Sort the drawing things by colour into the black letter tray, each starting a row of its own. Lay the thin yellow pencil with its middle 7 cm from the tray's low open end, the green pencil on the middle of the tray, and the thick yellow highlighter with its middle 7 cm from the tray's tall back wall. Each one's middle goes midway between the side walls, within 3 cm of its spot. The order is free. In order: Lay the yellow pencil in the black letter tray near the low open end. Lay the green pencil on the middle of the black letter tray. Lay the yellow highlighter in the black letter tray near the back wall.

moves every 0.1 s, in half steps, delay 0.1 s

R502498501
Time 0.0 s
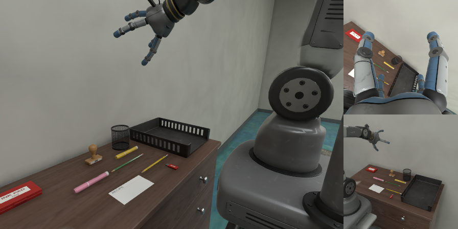C515 R474482400423549541551509585126t500427623i572500623m500572623r428500623e576443346

Ri502500499r498500499
Ri509500496r491500496
Ri512500494r488500494
Ri520500488r480500488
hold
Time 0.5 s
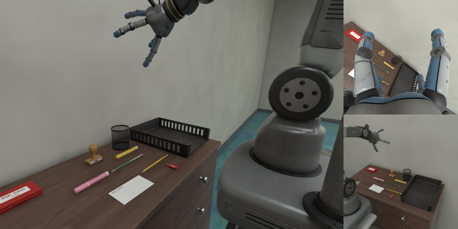C515 R474482400423549541551509585126t500427623i584500618m500572623r416500618e576443346

Ri513500491r487500491
hold
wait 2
R502504501i502500498r498500498
R502516501e500518500
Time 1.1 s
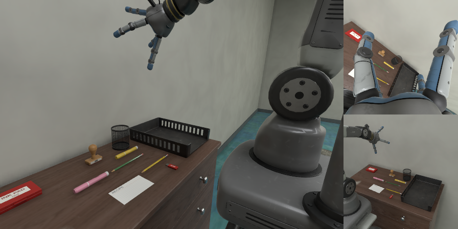C515 R474482400423549541551509585126t500427623i595500610m500572623r405500610e576443346

R502530501e500536500
R502546501i503500498r497500498e500548500
R502550501e500546500
R502548501i502500498r498500498e500544500
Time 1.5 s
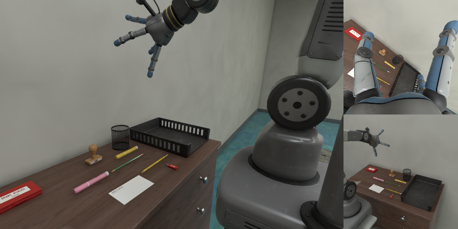C515 R474491400423549541551509585126t500427623i595500610m500572623r405500610e576451346

R501542503e500542500
R502538501e500540500
R502536501e500540500
R502534501e501540498
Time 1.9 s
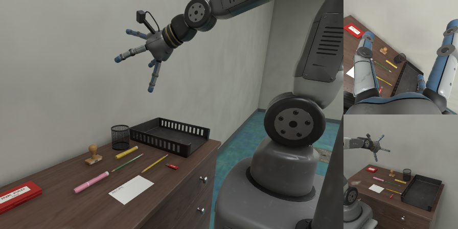C515 R474501400423549541551509585126t500427623i596500608m500572623r404500608e576460346

R504524501e503540499
R504510501e503524499
R502500501
hold
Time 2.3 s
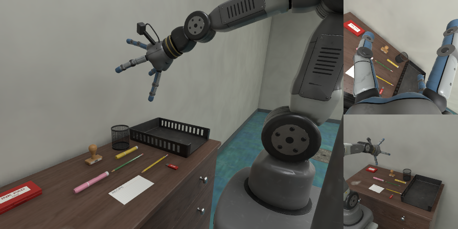C515 R474505400423549541551509585126t500427623i596500608m500572623r404500608e576465346

hold
hold
R501522509509494488500t500505500m500494500
R501546515516486476500t500512500m500488500
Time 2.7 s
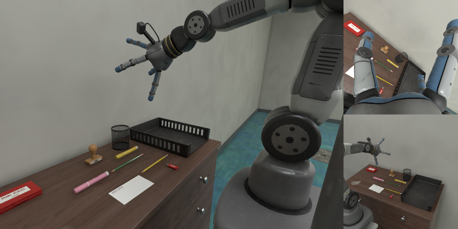C515 R474505400423549541551508586126t500427623i596500608m500572623r404500608e575465347

R502556518520484471500t500512500
R502554518520482471500t500510499m500490499
R504554517518482470500t500507500m500490500
R507554515518482470500t500505500m500489500
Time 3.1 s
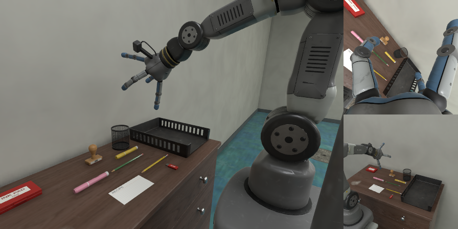C515 R474518404430560539539486591104t500441623i596500608m500559623r404500608e569464350

R510556514518480470500t500505500m500488500
R510556514515478472500t500506500m500489500
R510556512515478472500t500507500m500489496
R512556513515478472500t500508500m500488493
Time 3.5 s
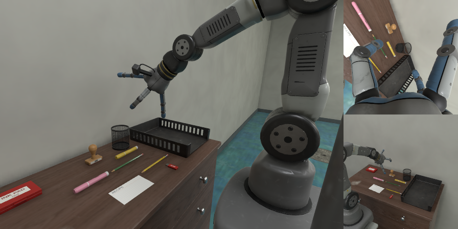C515 R475530407438569537520468593085t500448623i596500608m500546623r404500608e563464354

R513556511513476473500t500508500m500488490
R515556510511476472500t500508498m500488491
R516556508511474472500t500508496m500489494
R516556508510474474500t500510493m500489497
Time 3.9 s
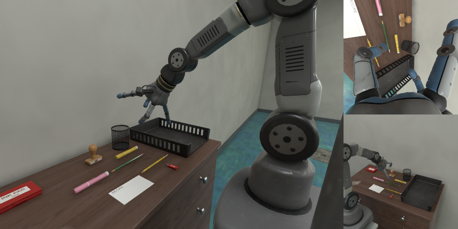C515 R478543409448578534495457590060t500458622i596500608m500531613r404500608e556465358

R519556507509474476500t500512490m500491499
R521556506508472473500t500512491
R521556506507472475500t500509495m500495500
R522558504506472474500t500506498m500495500
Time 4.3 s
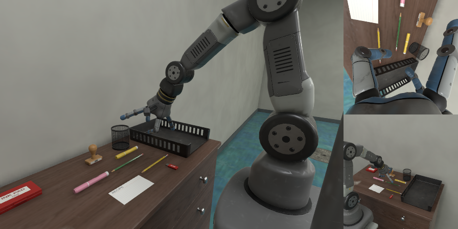C515 R482555410457585530468455584036t500471612i596500608m500522611r404500608e550467363

R525558503505470476500t500505500m500495500
R525558501505470476500t500504500
R526562499502470477500t500508500
R526564499500470478500t500505500
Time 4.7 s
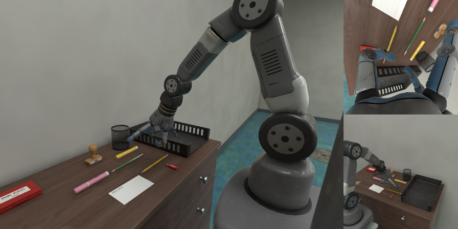C515 R487569410468591525443460572026t500477611i596500608m500517611r404500608e543470369

R524562498501472481500t500505500
R520554499501478485500t500500499i499500501m500498499r501500501
R513532499499488491500t500502498i495500504m500494497r505500504
R506510500t500501500i500500501m500501500r500500501
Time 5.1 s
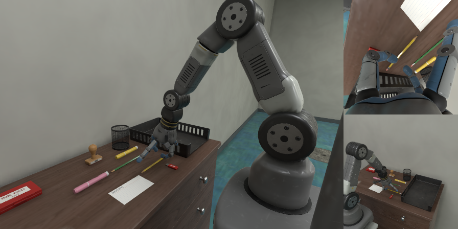C515 R491582410475595519426469560019t500482611i596500609m500516611r404500609e538474374

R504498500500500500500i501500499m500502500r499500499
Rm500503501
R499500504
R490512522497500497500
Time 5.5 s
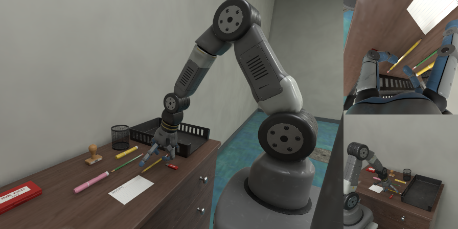C515 R491582410476595519426469559019t500483611i596500609m500516611r404500609e538475374

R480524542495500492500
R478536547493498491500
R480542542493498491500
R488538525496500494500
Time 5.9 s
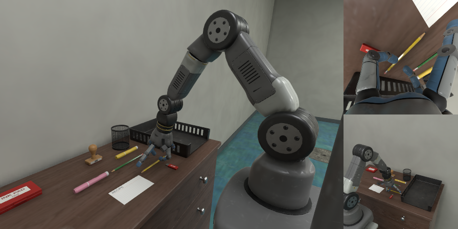C515 R487588418481597515424476560019t500483611i596500608m500516611r404500608e530483383

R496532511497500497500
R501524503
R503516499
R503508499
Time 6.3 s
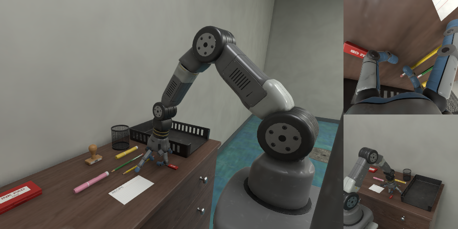C515 R486595421484598512423480560019t500483611i596500608m500516611r404500608e528487386

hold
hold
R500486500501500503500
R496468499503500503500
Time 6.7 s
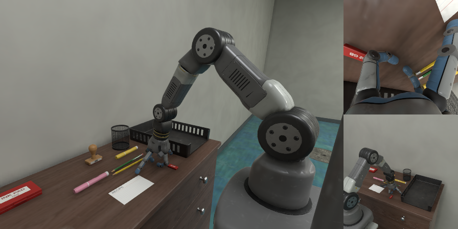C515 R486595421484598513423480560018t500484610i596500608m500516611r404500608e528487385

R485450494507498509500
R469444486511496515500
R443456476510494514500
R423476471507492509500
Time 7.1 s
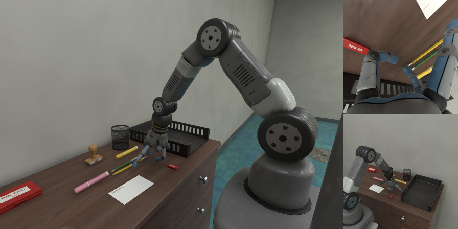C515 R480586419476595518424470557018t500484611i596500608m500516611r404500608e530482380

R426498474504494506500
R442508478
R470506489
hold
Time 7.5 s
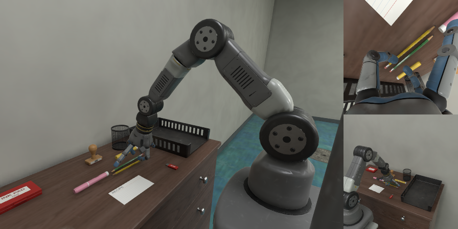C515 R466586414473594519423466554018t500484611i596500608m500516611r404500608e524486377

R503496499
hold
R500502500
R492518505495500492500
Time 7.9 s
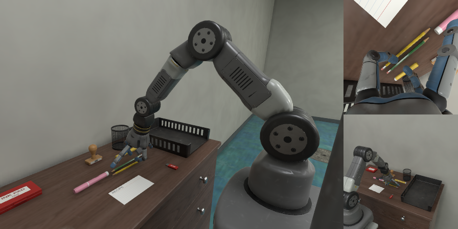C515 R465585413472594519423466554018t500484611i596500608m500516611r404500608e523486377

R484536509490502486500
R487540506489502485500
R497532503492502488500
R502522501
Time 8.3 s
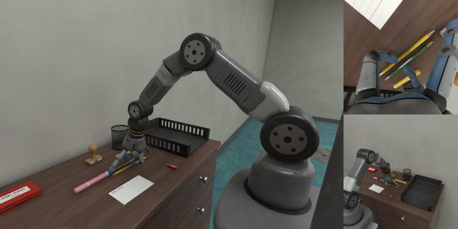C515 R463593415482597513421477557018t500484611i596500608m500516611r404500608e517494381

R502516501
R503508499500500500500
hold
hold
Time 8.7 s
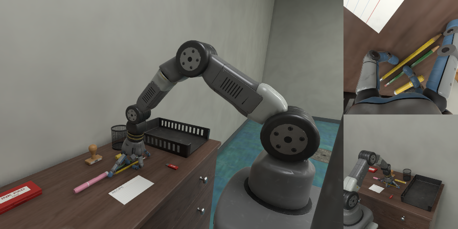C515 R463595415483598512421479557017t500485610i596500608m500516611r404500608e517496381

Rt500503501m500496500
hold
Rt500504501m500495500
Rt500504501m500495500
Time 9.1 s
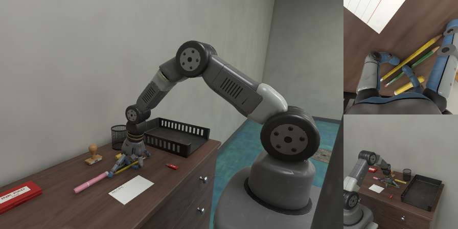C515 R463596414483598512421479557011t500488610i596500608m500513611r404500608e517496381

Rm500495500
Rt500504501m500498500
Rt500504501m500501500
Rt500504501
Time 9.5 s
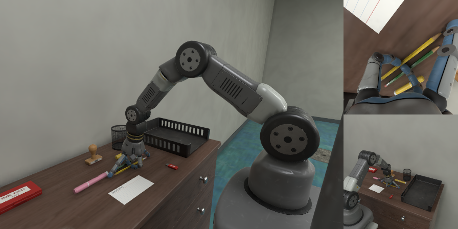C515 R463596415483598512421479557003t500493610i596500608m500510611r404500608e516496382

R502500501t500499500m500498499
Rt500500499i498500502m500493497r502500502
Ri495500504m500492496r505500504
R502492501t500501499
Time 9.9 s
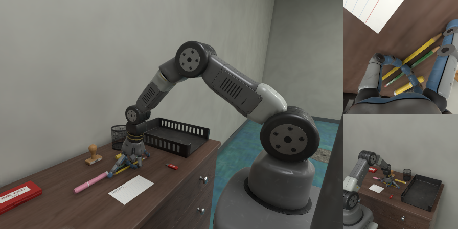C515 R463596415483598513421479557001t500494610i595500610m500509610r405500610e516496382

R504484501t500502499i495500504m500495497r505500504
R504474500501500503500i495500504r505500504
R505470498503500503500t500503498i495500504r505500504
R505466498504500506500
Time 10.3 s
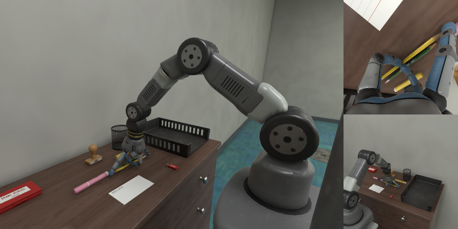C515 R463592415482597514421477557001t500493611i591500613m500508611r408500612e518493380

R505466498504500506500i495500504r505500504
R505476498
hold
hold
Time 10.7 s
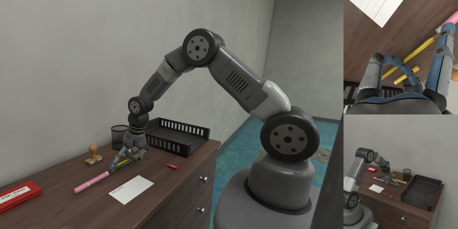C515 R464587414480597515422474557002t500493611i591500613m500508611r408500612e521489379

hold
R502496501499500502500
Ri503500497r497500497
hold
Ri504500497r496500497
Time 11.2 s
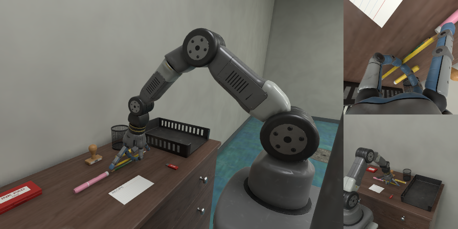C515 R464587414479597515422474557001t500493611i592500612m500508611r407500612e521489379

Ri502500499
Ri499500501r499500500
Ri501500500r499500499
Ri502500498r498500498
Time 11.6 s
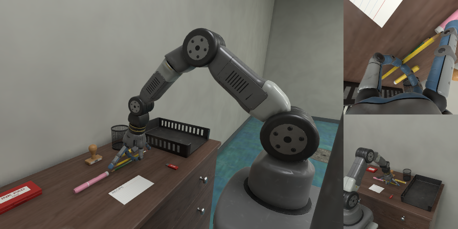C515 R464587414479597515422474557001t500493611i593500611m500508611r404500609e521489379

hold
hold
hold
hold
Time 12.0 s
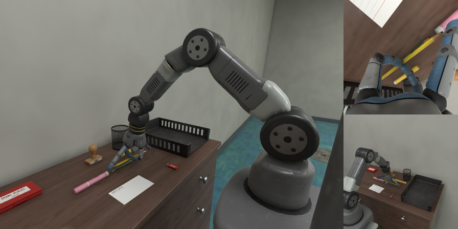C515 R464587414479597515422474557001t500493611i596500608m500508611r404500609e521489379

hold
R504496500
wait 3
R511474511
R521448523
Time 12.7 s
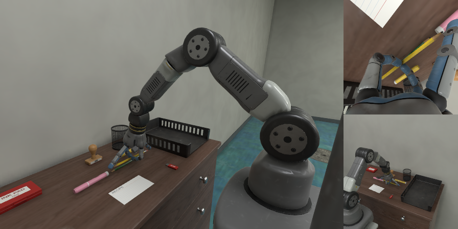C515 R464586414479597515422474557001t500493611i596500608m500508611r404500609e522488379

R539434538503500503500
R552436550504498506500
R564450563507498511500
R571470572508498514500
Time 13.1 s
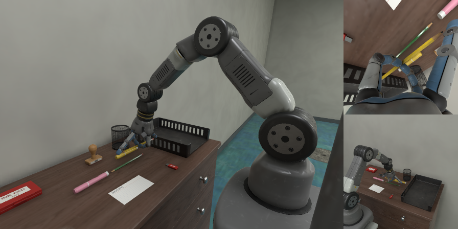C515 R473574423475595517422470555001t500493611i596500608m500508611r404500608e532480380

R576486576510496514500
R578496577510496512500
R578498577507496509500
R578500577503496503500
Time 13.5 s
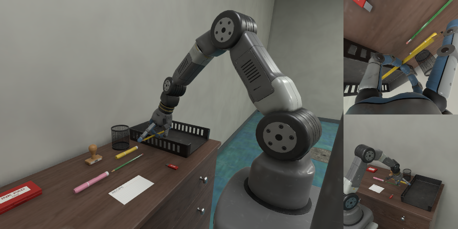C515 R488571439466591523425459551001t500493611i596500608m500508611r404500608e542478385

R575500578499496497500
R573498577497496492500
R574500575494496487500
R574504575491498484500
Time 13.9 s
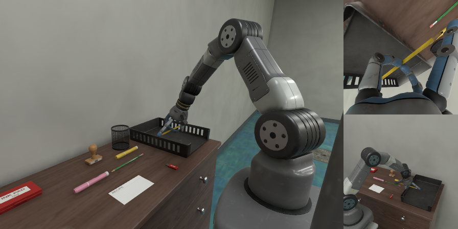C515 R504571456467592520422462549001t500493611i596500608m500508611r404500608e548483395

R568524569491500484500
R557548558492500486500
R537568538495500490500
R519576518
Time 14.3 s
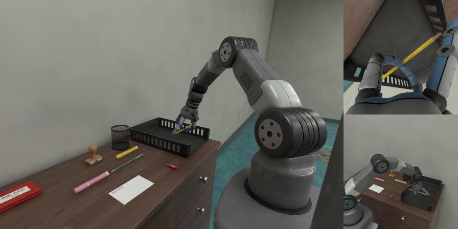C515 R518579470477597513418474551001t500493611i596500608m500508611r404500608e549494406

R507564505501500498500
R503548499
R501532496
R501522496
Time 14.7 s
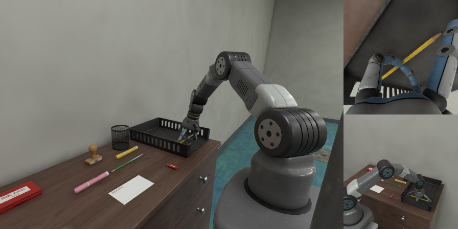C515 R519592471479597513418476551001t500493611i596500608m500508611r404500608e549501410

R501510498
hold
hold
hold
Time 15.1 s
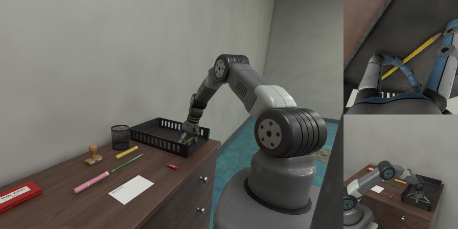C515 R519594471479597513418475551001t500493611i596500608m500508611r404500608e548501410

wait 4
Rt500501499i499500501m500498498r499500499
Rt500501500i499500500m500499500r499500500
Rt500498500i500500499m500502500
Rt500495500i501500499m500505500
Rt500491500i501500499m500508500
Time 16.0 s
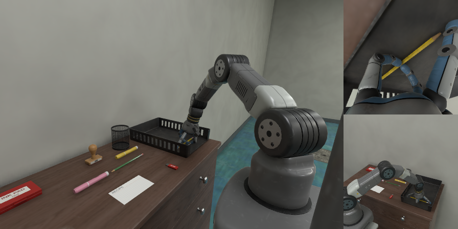C515 R519594471479597513418475551003t500492611i595500609m500509611r404500608e548501410

Rr499500500
hold
R501498498t500497501r501500501
Ri500500501
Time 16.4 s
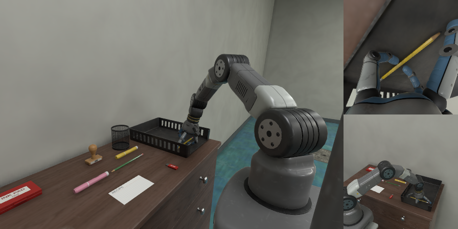C515 R519594471479597513418475551017t500485610i596500608m500516611r403500608e548501410

Rt500498501
R501496498t500498501r498500498
R501494498
R503486499
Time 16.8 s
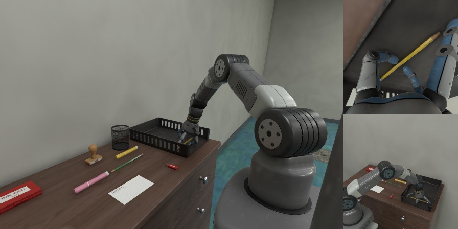C515 R519594471479597513418475551020t500483611i596500609m500517611r406500611e548501410

R503472499t500501500
R501454498
R501434498501500503500
R492424488502500505500
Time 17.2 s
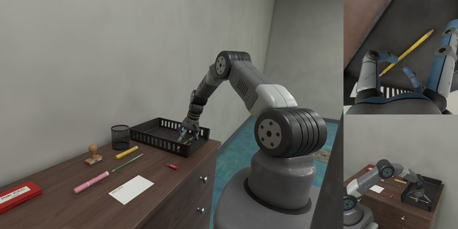C515 R519587471479597513418475551019t500484611i596500609m500517611r406500610e549496407

R476420474507500511500
R455434455510502514500
R440460439509502516500
R431480429507500515500
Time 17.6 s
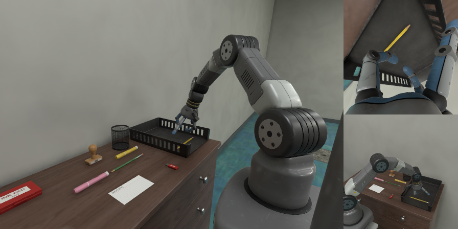C515 R512572464471594519421466550019t500484611i596500609m500517611r406500610e549484397

R429492428507500511500
R427496427505500508500
R427498427501500503500
R427498427497500497500
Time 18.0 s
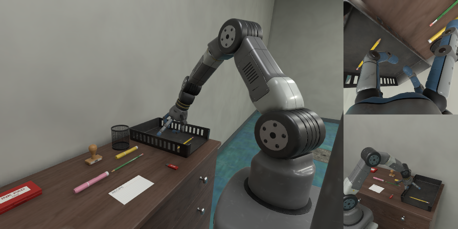C515 R496571449464591523424458549019t500484611i596500609m500517611r406500610e543479388

R427498427496500494500
R429500428496500494500
R430506431496500494500
R431520433496500494500
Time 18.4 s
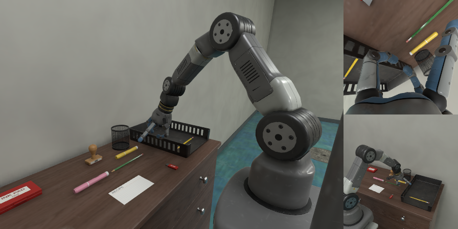C515 R480571433468593521422462550019t500484611i596500609m500517611r406500610e535480382

R437536435495500496500
R444544444
R459544456
R476532474
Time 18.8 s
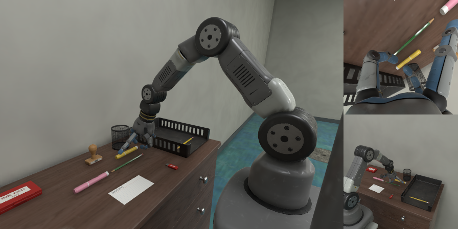C515 R466580421471594518421466551019t500484611i596500609m500517611r406500610e526485380

R492514488
hold
hold
hold
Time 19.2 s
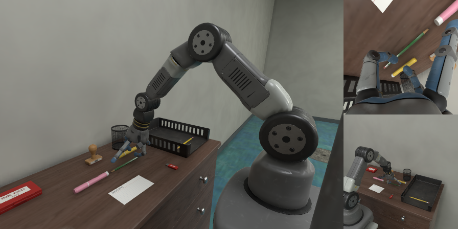C515 R464583418471594518421465551019t500484611i596500609m500517611r406500610e524486379

hold
hold
R504498501
R503498503
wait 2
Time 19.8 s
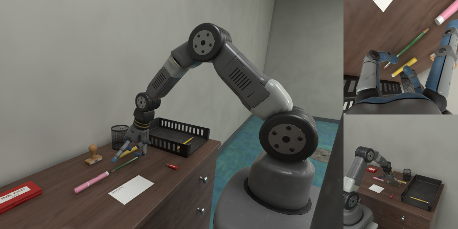C515 R464583419471594518421465551019t500484611i596500609m500517611r406500610e524486380

hold
R486520510495500490500
R469542518492498482500
R473550515491498484500
R486542508492500488500
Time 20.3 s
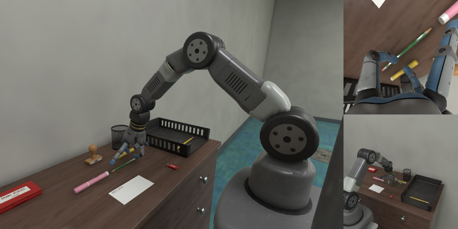C515 R460589421479597514418474551019t500484611i596500609m500517611r406500610e518496384

R497530503
R502520501
R504510501
hold
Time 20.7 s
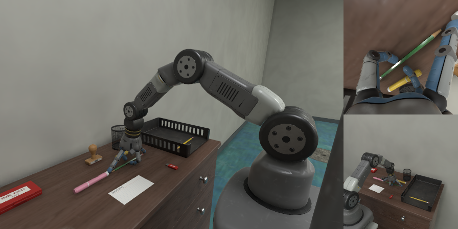C515 R459595421482598511417479552018t500485611i596500609m500517611r406500610e515501385

R502502501
hold
Rt500503501m500495500r498500498
Rt500504501
Rm500495500
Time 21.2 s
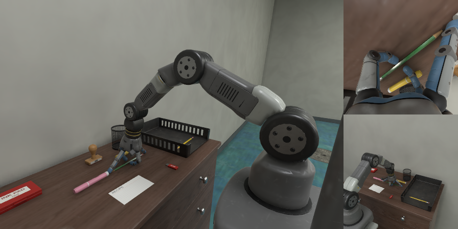C515 R459595421482598511417479552015t500486610i596500609m500515611r406500610e515501385

Rt500504501m500495500
Rt500504501m500495500
Rt500504501m500495500
Rt500504501m500495500
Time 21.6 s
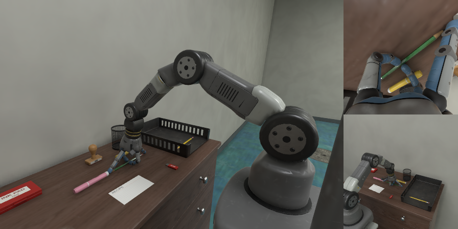C515 R459596422482598511417479552004t500492611i596500609m500509612r406500611e515501385

Rt500500499m500498498
Rt500502498i498500501m500494495r500500499
Rt500502497i495500504r503500502
R503498499t500503498i495500504m500494496r504500503
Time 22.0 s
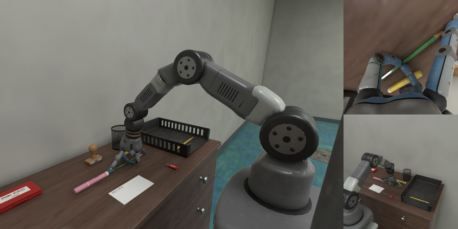C515 R459596422482598511417479552002t500493610i594500610m500508611r407500611e515501385

R503490499i495500504r504500503
R502484501i495500504r504500503
R502476501501500503500
R504470500
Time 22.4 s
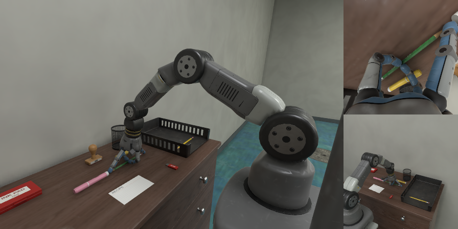C515 R459594422482598511417479552002t500493610i593500612m500508611r409500613e516499385

R506464496502500505500
R508464497503500508500
R505476498
R504490500502500501500t500503498i495500504r504500503
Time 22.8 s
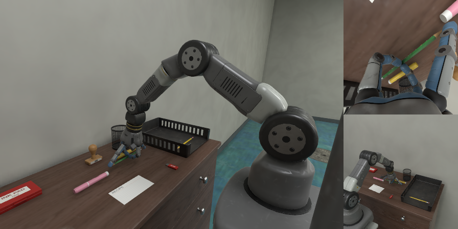C515 R460587421478597514418474552002t500493611i593500612m500508611r409500613e519494383

hold
hold
Ri503500497r497500498
R502498501i503500498
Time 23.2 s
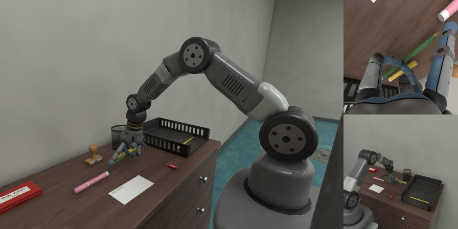C515 R460587421478597514418474551001t500493611i593500612m500508611r409500613e519494383

Ri503500497r497500497
Ri503500497r496500497
Ri501500499
Ri501500499
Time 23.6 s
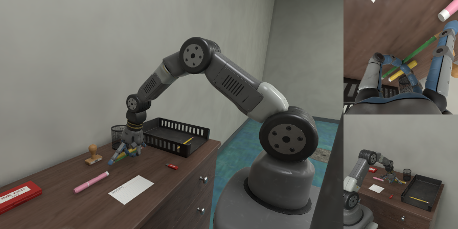C515 R460587421478597514418474552001t500493611i594500610m500508611r408500612e519494383

Rr496500497
hold
hold
R508472512
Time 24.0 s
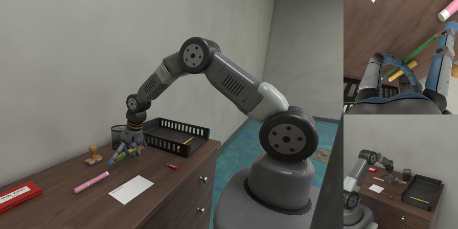C515 R460587421478597514418474552001t500493611i593500611m500508611r405500609e519494383

R518444526499500502500
R533432549502500505500
R545436566505500508500
R555454581508500514500
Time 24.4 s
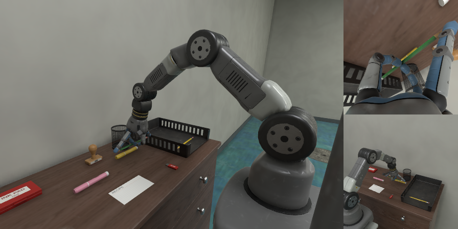C515 R466574431475595516419470551001t500493611i593500611m500508611r404500609e526487384

R560476589509500516500
R563490594510500514500
R563496594508500512500
R563498594
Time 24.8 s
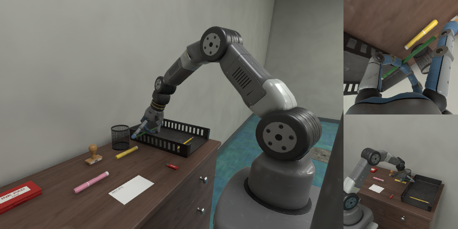C515 R478571450465591522423459549001t500493611i593500611m500508611r404500609e535487392

R563500594500500500500
R562498596496500494500
R560502596495502490500
R556518590494502487500
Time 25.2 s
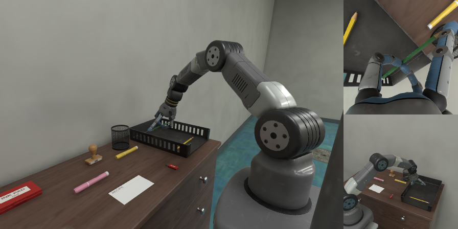C515 R492572471468593520422463550001t500493611i593500611m500508611r404500609e540496403

R551536579493500489500
R537562555495500492500
R521578529498500495500
R507572509
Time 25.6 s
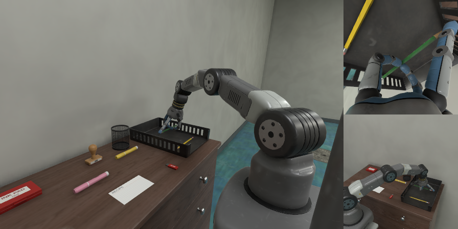C515 R500584483475596515419471551001t500493611i593500611m500508611r404500609e541517413

R502552501
R501536498
R500522500
R500510500
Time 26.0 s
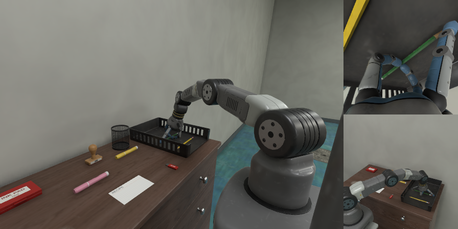C515 R500594484475596515419471551001t500493611i594500611m500508611r404500609e540522415

hold
R503500499r501500501
Rt500502499
Ri501500499m500496497
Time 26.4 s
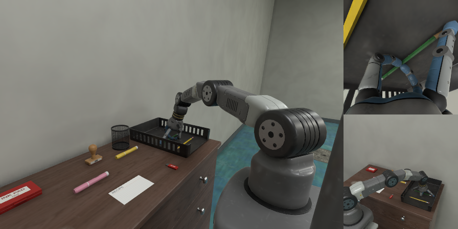C515 R500594484475596515419470551001t500493610i594500611m500508611r404500609e540522415

Rt500501500m500498499
Rt500499500i501500500m500501500r499500499
Rt500496500m500503500r499500499
Rt500494500m500505500
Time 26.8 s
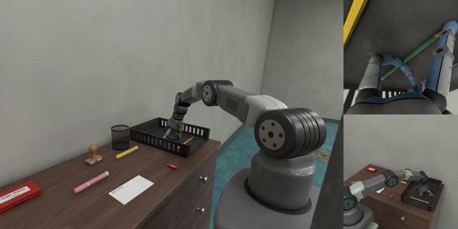C515 R500594484475596516419470551003t500493610i593500611m500509611r404500609e540522415

R501498498t500483501i502500499m500514499
Rt500481503i502500498m500512500
Rt500482503m500509500
Rt500487501i501500499
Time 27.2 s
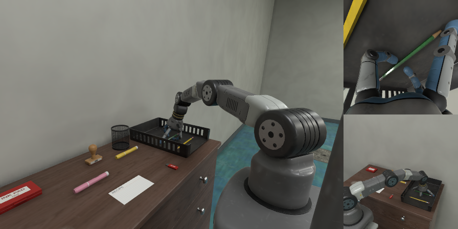C515 R500593484475596516419470551028t500478610i594500611m500521611r404500609e540522414

R503504499500500500500t500491501i503500497m500501500
Ri503500497
Ri503500497
R503506499t500497503i502500498
Rt500498503i502500498
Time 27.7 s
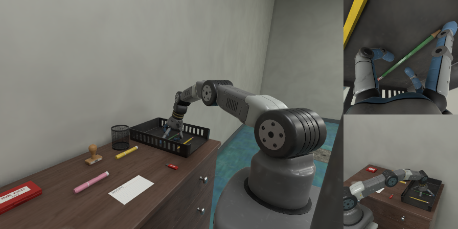C515 R500593484476596516419471551034t500474610i593500612m500522611r404500609e540522414

Rt500499504
Rt500499503i502500498
Rt500500503i502500498
Rt500500502i502500498
R500506500t500501502i502500498
Rt500501502
R499500502t500501501
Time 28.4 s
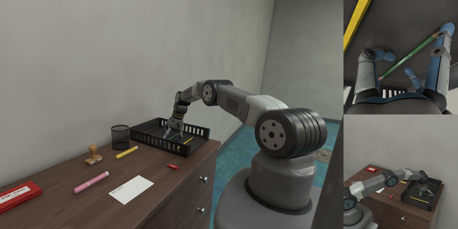C515 R500593484476596515419471551032t500476612i590500614m500522611r404500609e540522414

R497486501t500501501i504500497
R497468501t500501500
R500442500501500503500t500501499
R500422496502498505500t500501498i503500497
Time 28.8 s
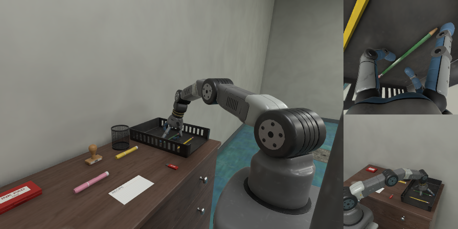C515 R500589484475596515419471551031t500477613i592500612m500522611r404500609e540518414

R486412480505494508500i503500497
R469416463507492511500i503500497
R452442441508490514500i502500498
R438472427506486513500
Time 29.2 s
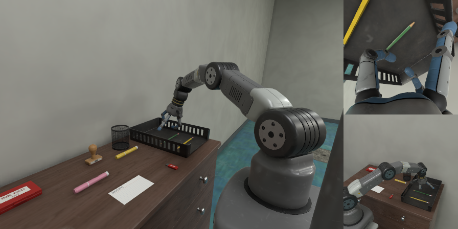C515 R495571478468593518419463546030t500478611i593500612m500522611r404500609e541501407

R432488421503484508500
R432496421502484505500i504500496
R430498420501486503500
R430496420500488500500
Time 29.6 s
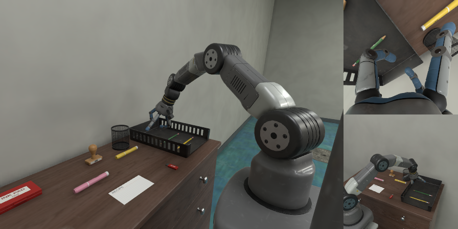C515 R480570462461590517417457536030t500478611i592500612m500522611r404500609e535493398

R430498420
R432502421500496500500
R437518425
R444536434
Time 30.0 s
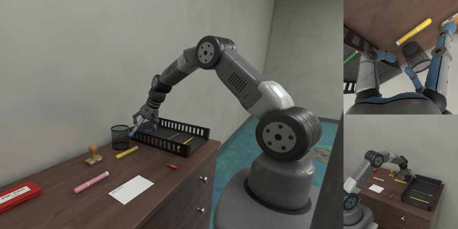C515 R464571445461591516415458532030t500478611i592500612m500522611r404500609e528491391

R463552456
R484554479
R498534495
hold
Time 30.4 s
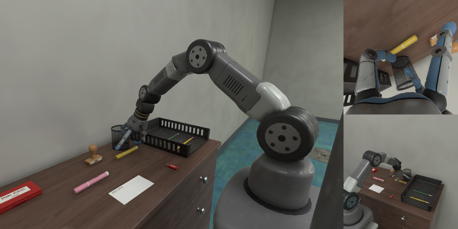C515 R457581437461591515415458532030t500478611i592500612m500522611r404500609e523495390

hold
hold
R485520507498500495500
R468542511495500490500
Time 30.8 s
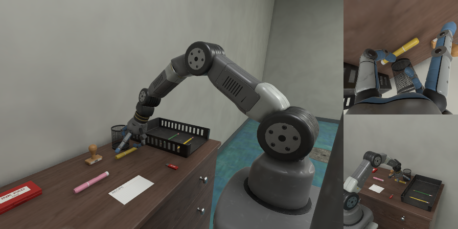C515 R457582437461591515415458532030t500478611i592500612m500522611r404500609e522498391

R473550509495500490500
R488542504497502492500
R497530501
R502520501
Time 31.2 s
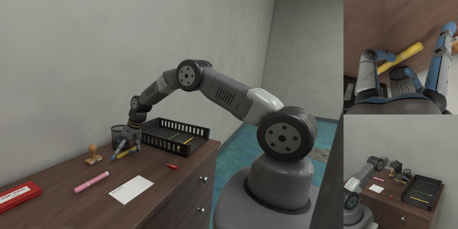C515 R452592439468594512412465534030t500478611i592500612m500522611r404500609e517509393

R502510501500500500500
hold
hold
Rt500504501m500495500
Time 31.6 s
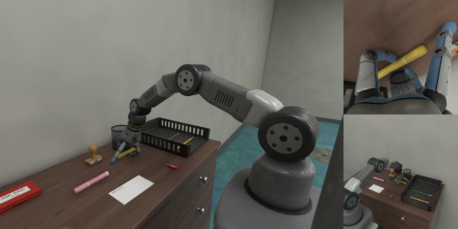C515 R452594439468594512412466534029t500479610i592500612m500522611r404500609e517510393

hold
Rt500504501m500495500
Rt500504501m500495500
Rt500503501m500495500
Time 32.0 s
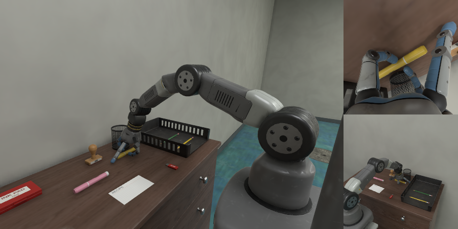C515 R452594439468594512412466534020t500483611i592500612m500517611r404500609e517510393

Rt500504501m500495500
Rt500504500m500495500
Rt500504500m500495500
Rt500500499m500498498
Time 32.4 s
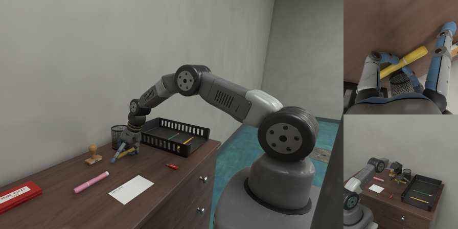C515 R452594439468594512412466534012t500487611i592500612m500513612r404500609e517510394

R503500499t500502497i502500498m500494495r503500502
Ri499500501r505500504
R503492499t500503498i497500502m500493496r505500504
R503484499t500503499i497500502r505500504
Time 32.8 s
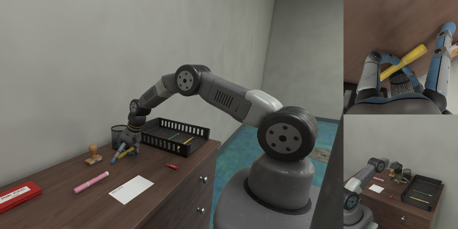C515 R452594439468594512412466534011t500488610i591500613m500512611r407500611e517510393

R503474499501500503500i497500502m500494497r505500504
R504470500500500504500i495500503r505500504
R507464498502500507500i495500503r506500504
R509464499503500508500
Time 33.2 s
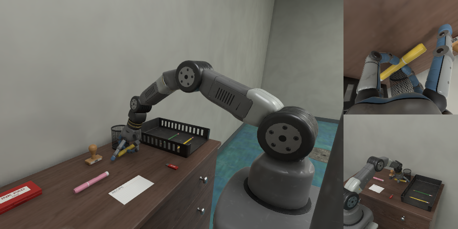C515 R452589439466593512413464534011t500487611i586500616m500512611r412500615e519505392

R507476498i495500503r504500503
Ri495500503r504500502
hold
Rr500500499
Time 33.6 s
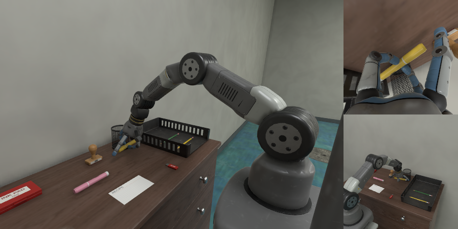C515 R453586438463592514414461533011t500487611i581500619m500512611r417500619e520502392

R502492501r502500501
R502468501
R503440503
R511416517501502503500
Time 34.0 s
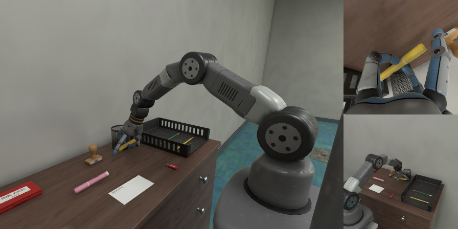C515 R453581439463592514414461533011t500487611i580500620m500512611r419500620e521499391

R519410535502504507500
R532432561505508510500
R545464584505512510500
R552486595505512510500
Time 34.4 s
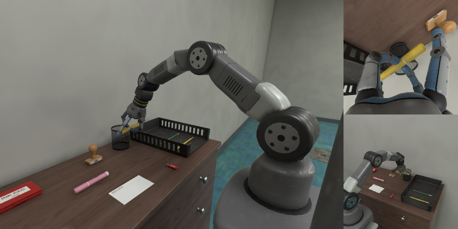C515 R458566448459590518418456536011t500487611i580500620m500512611r420500620e527495394

R552494599505514508500
R550498598504514506500
R551500596502514505500
R553502597503512508500
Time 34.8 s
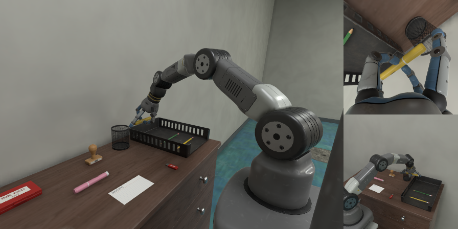C515 R469565470457587524424450542011t500487611i580500620m500512611r420500620e532503403

R552506595505510508500
R547530584507506509500
R538556570507504511500
R524576543505502508500
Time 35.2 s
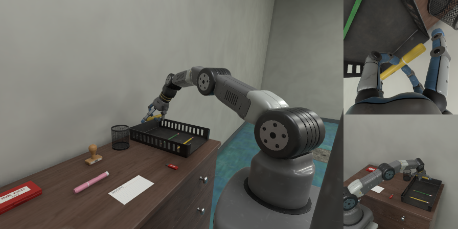C515 R479570489453583530430445545011t500487611i580500620m500512611r420500620e537520413

R511584517505500504500
R503570503
R501554498
R501536498
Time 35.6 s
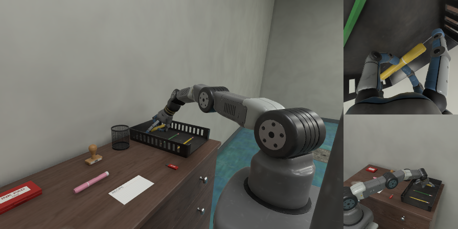C515 R481586493451581531432442544011t500487611i580500620m500512611r420500620e538531414

R501522498
R503510499
hold
hold
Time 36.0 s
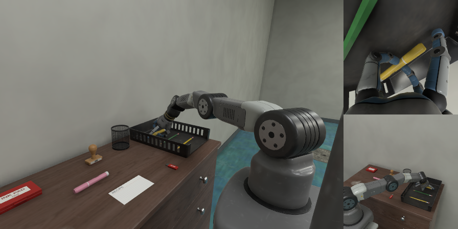C515 R481591494451581532432442544011t500487611i580500620m500512611r420500620e538534414

hold
hold
R501498496
R500498496
hold
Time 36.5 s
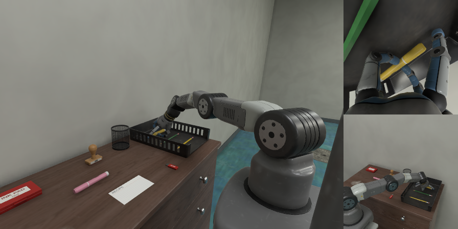C515 R481591493451581532432442544011t500488611i580500620m500512611r420500620e538533414

hold
hold
Rt500502499m500497499
Rt500500499m500499500
Rt500498500m500502500
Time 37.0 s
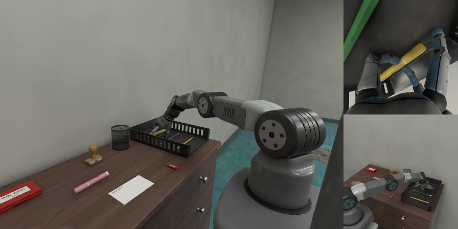C515 R481591493451581532432442544011t500488611i580500620m500512612r420500620e537533414

Rt500495500m500504499
Rt500490500i505500497m500510499r495500497
Rt500489501i510500493r490500493
Rt500489501i511500493m500506500r489500493
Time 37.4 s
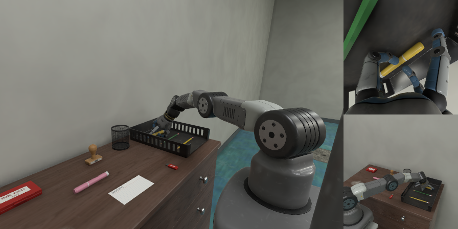C515 R481590493451581532432442544020t500484610i581500619m500517611r419500619e537533414

R503502499499500502500t500490502i511500492r489500493
Ri508500494r493500495
Rt500492503i506500495r495500496
hold
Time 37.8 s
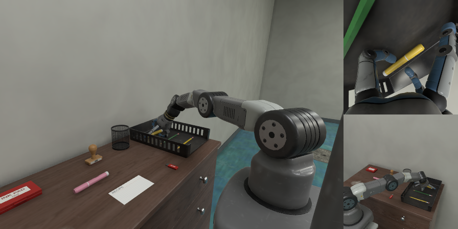C515 R481590493450581532432441544029t500479609i593500611m500521611r407500611e538532414

R503504499t500493504r497500497
R503502499r497500497
R503500499t500494504
R503492499r498500498
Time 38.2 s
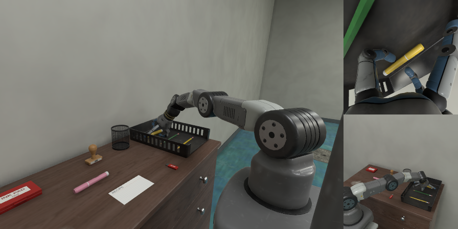C515 R481589493451581532432441544031t500477611i595500609m500521611r407500611e538532414

R503478499
R500458500t500498501
R500438500500500500500t500504499r498500498
R503420499t500506498
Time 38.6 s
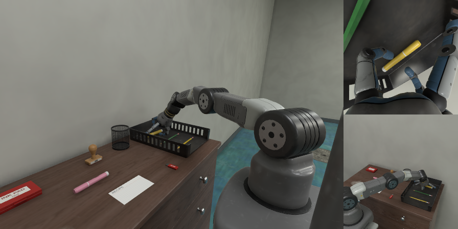C515 R481583493450581531432441544035t500472613i596500609m500521611r407500612e538527414

R503408497r498500498
R509406488498500495500r498500498
R516414474493500489500r498500498
R523434462489500483500r498500498
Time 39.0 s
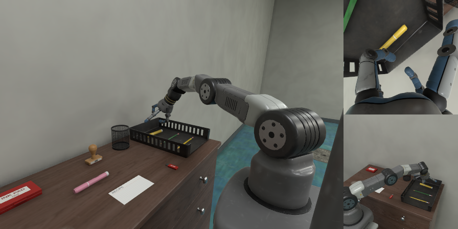C515 R482565492453583530431444545030t500478612i596500609m500521611r409500613e538516412

R528462455485500477500
R522484464488500481500
R512494481r496500497
hold
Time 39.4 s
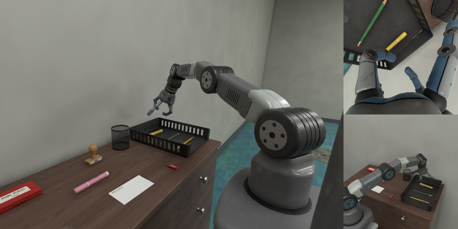C515 R487558484464590523424457549030t500478611i596500609m500521611r410500614e538509410

hold
Rr497500497
Rr497500497
Rr497500497
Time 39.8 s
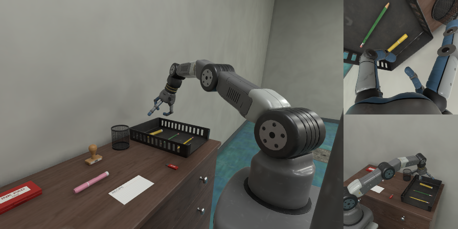C515 R487558484464590523424457549029t500478611i596500609m500521611r407500611e538509410

Rr498500498
hold
hold
Rr498500498
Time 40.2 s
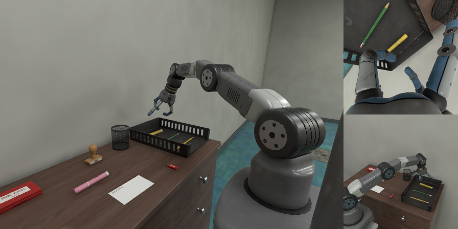C515 R487558484464590523424457549029t500478611i596500609m500521611r408500612e538509410

Rr496500496
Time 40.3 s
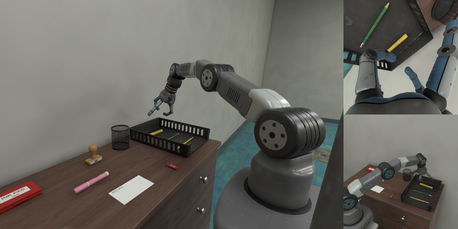C515 R487558484464590523424457549029t500478611i596500609m500521611r408500612e538509410

done
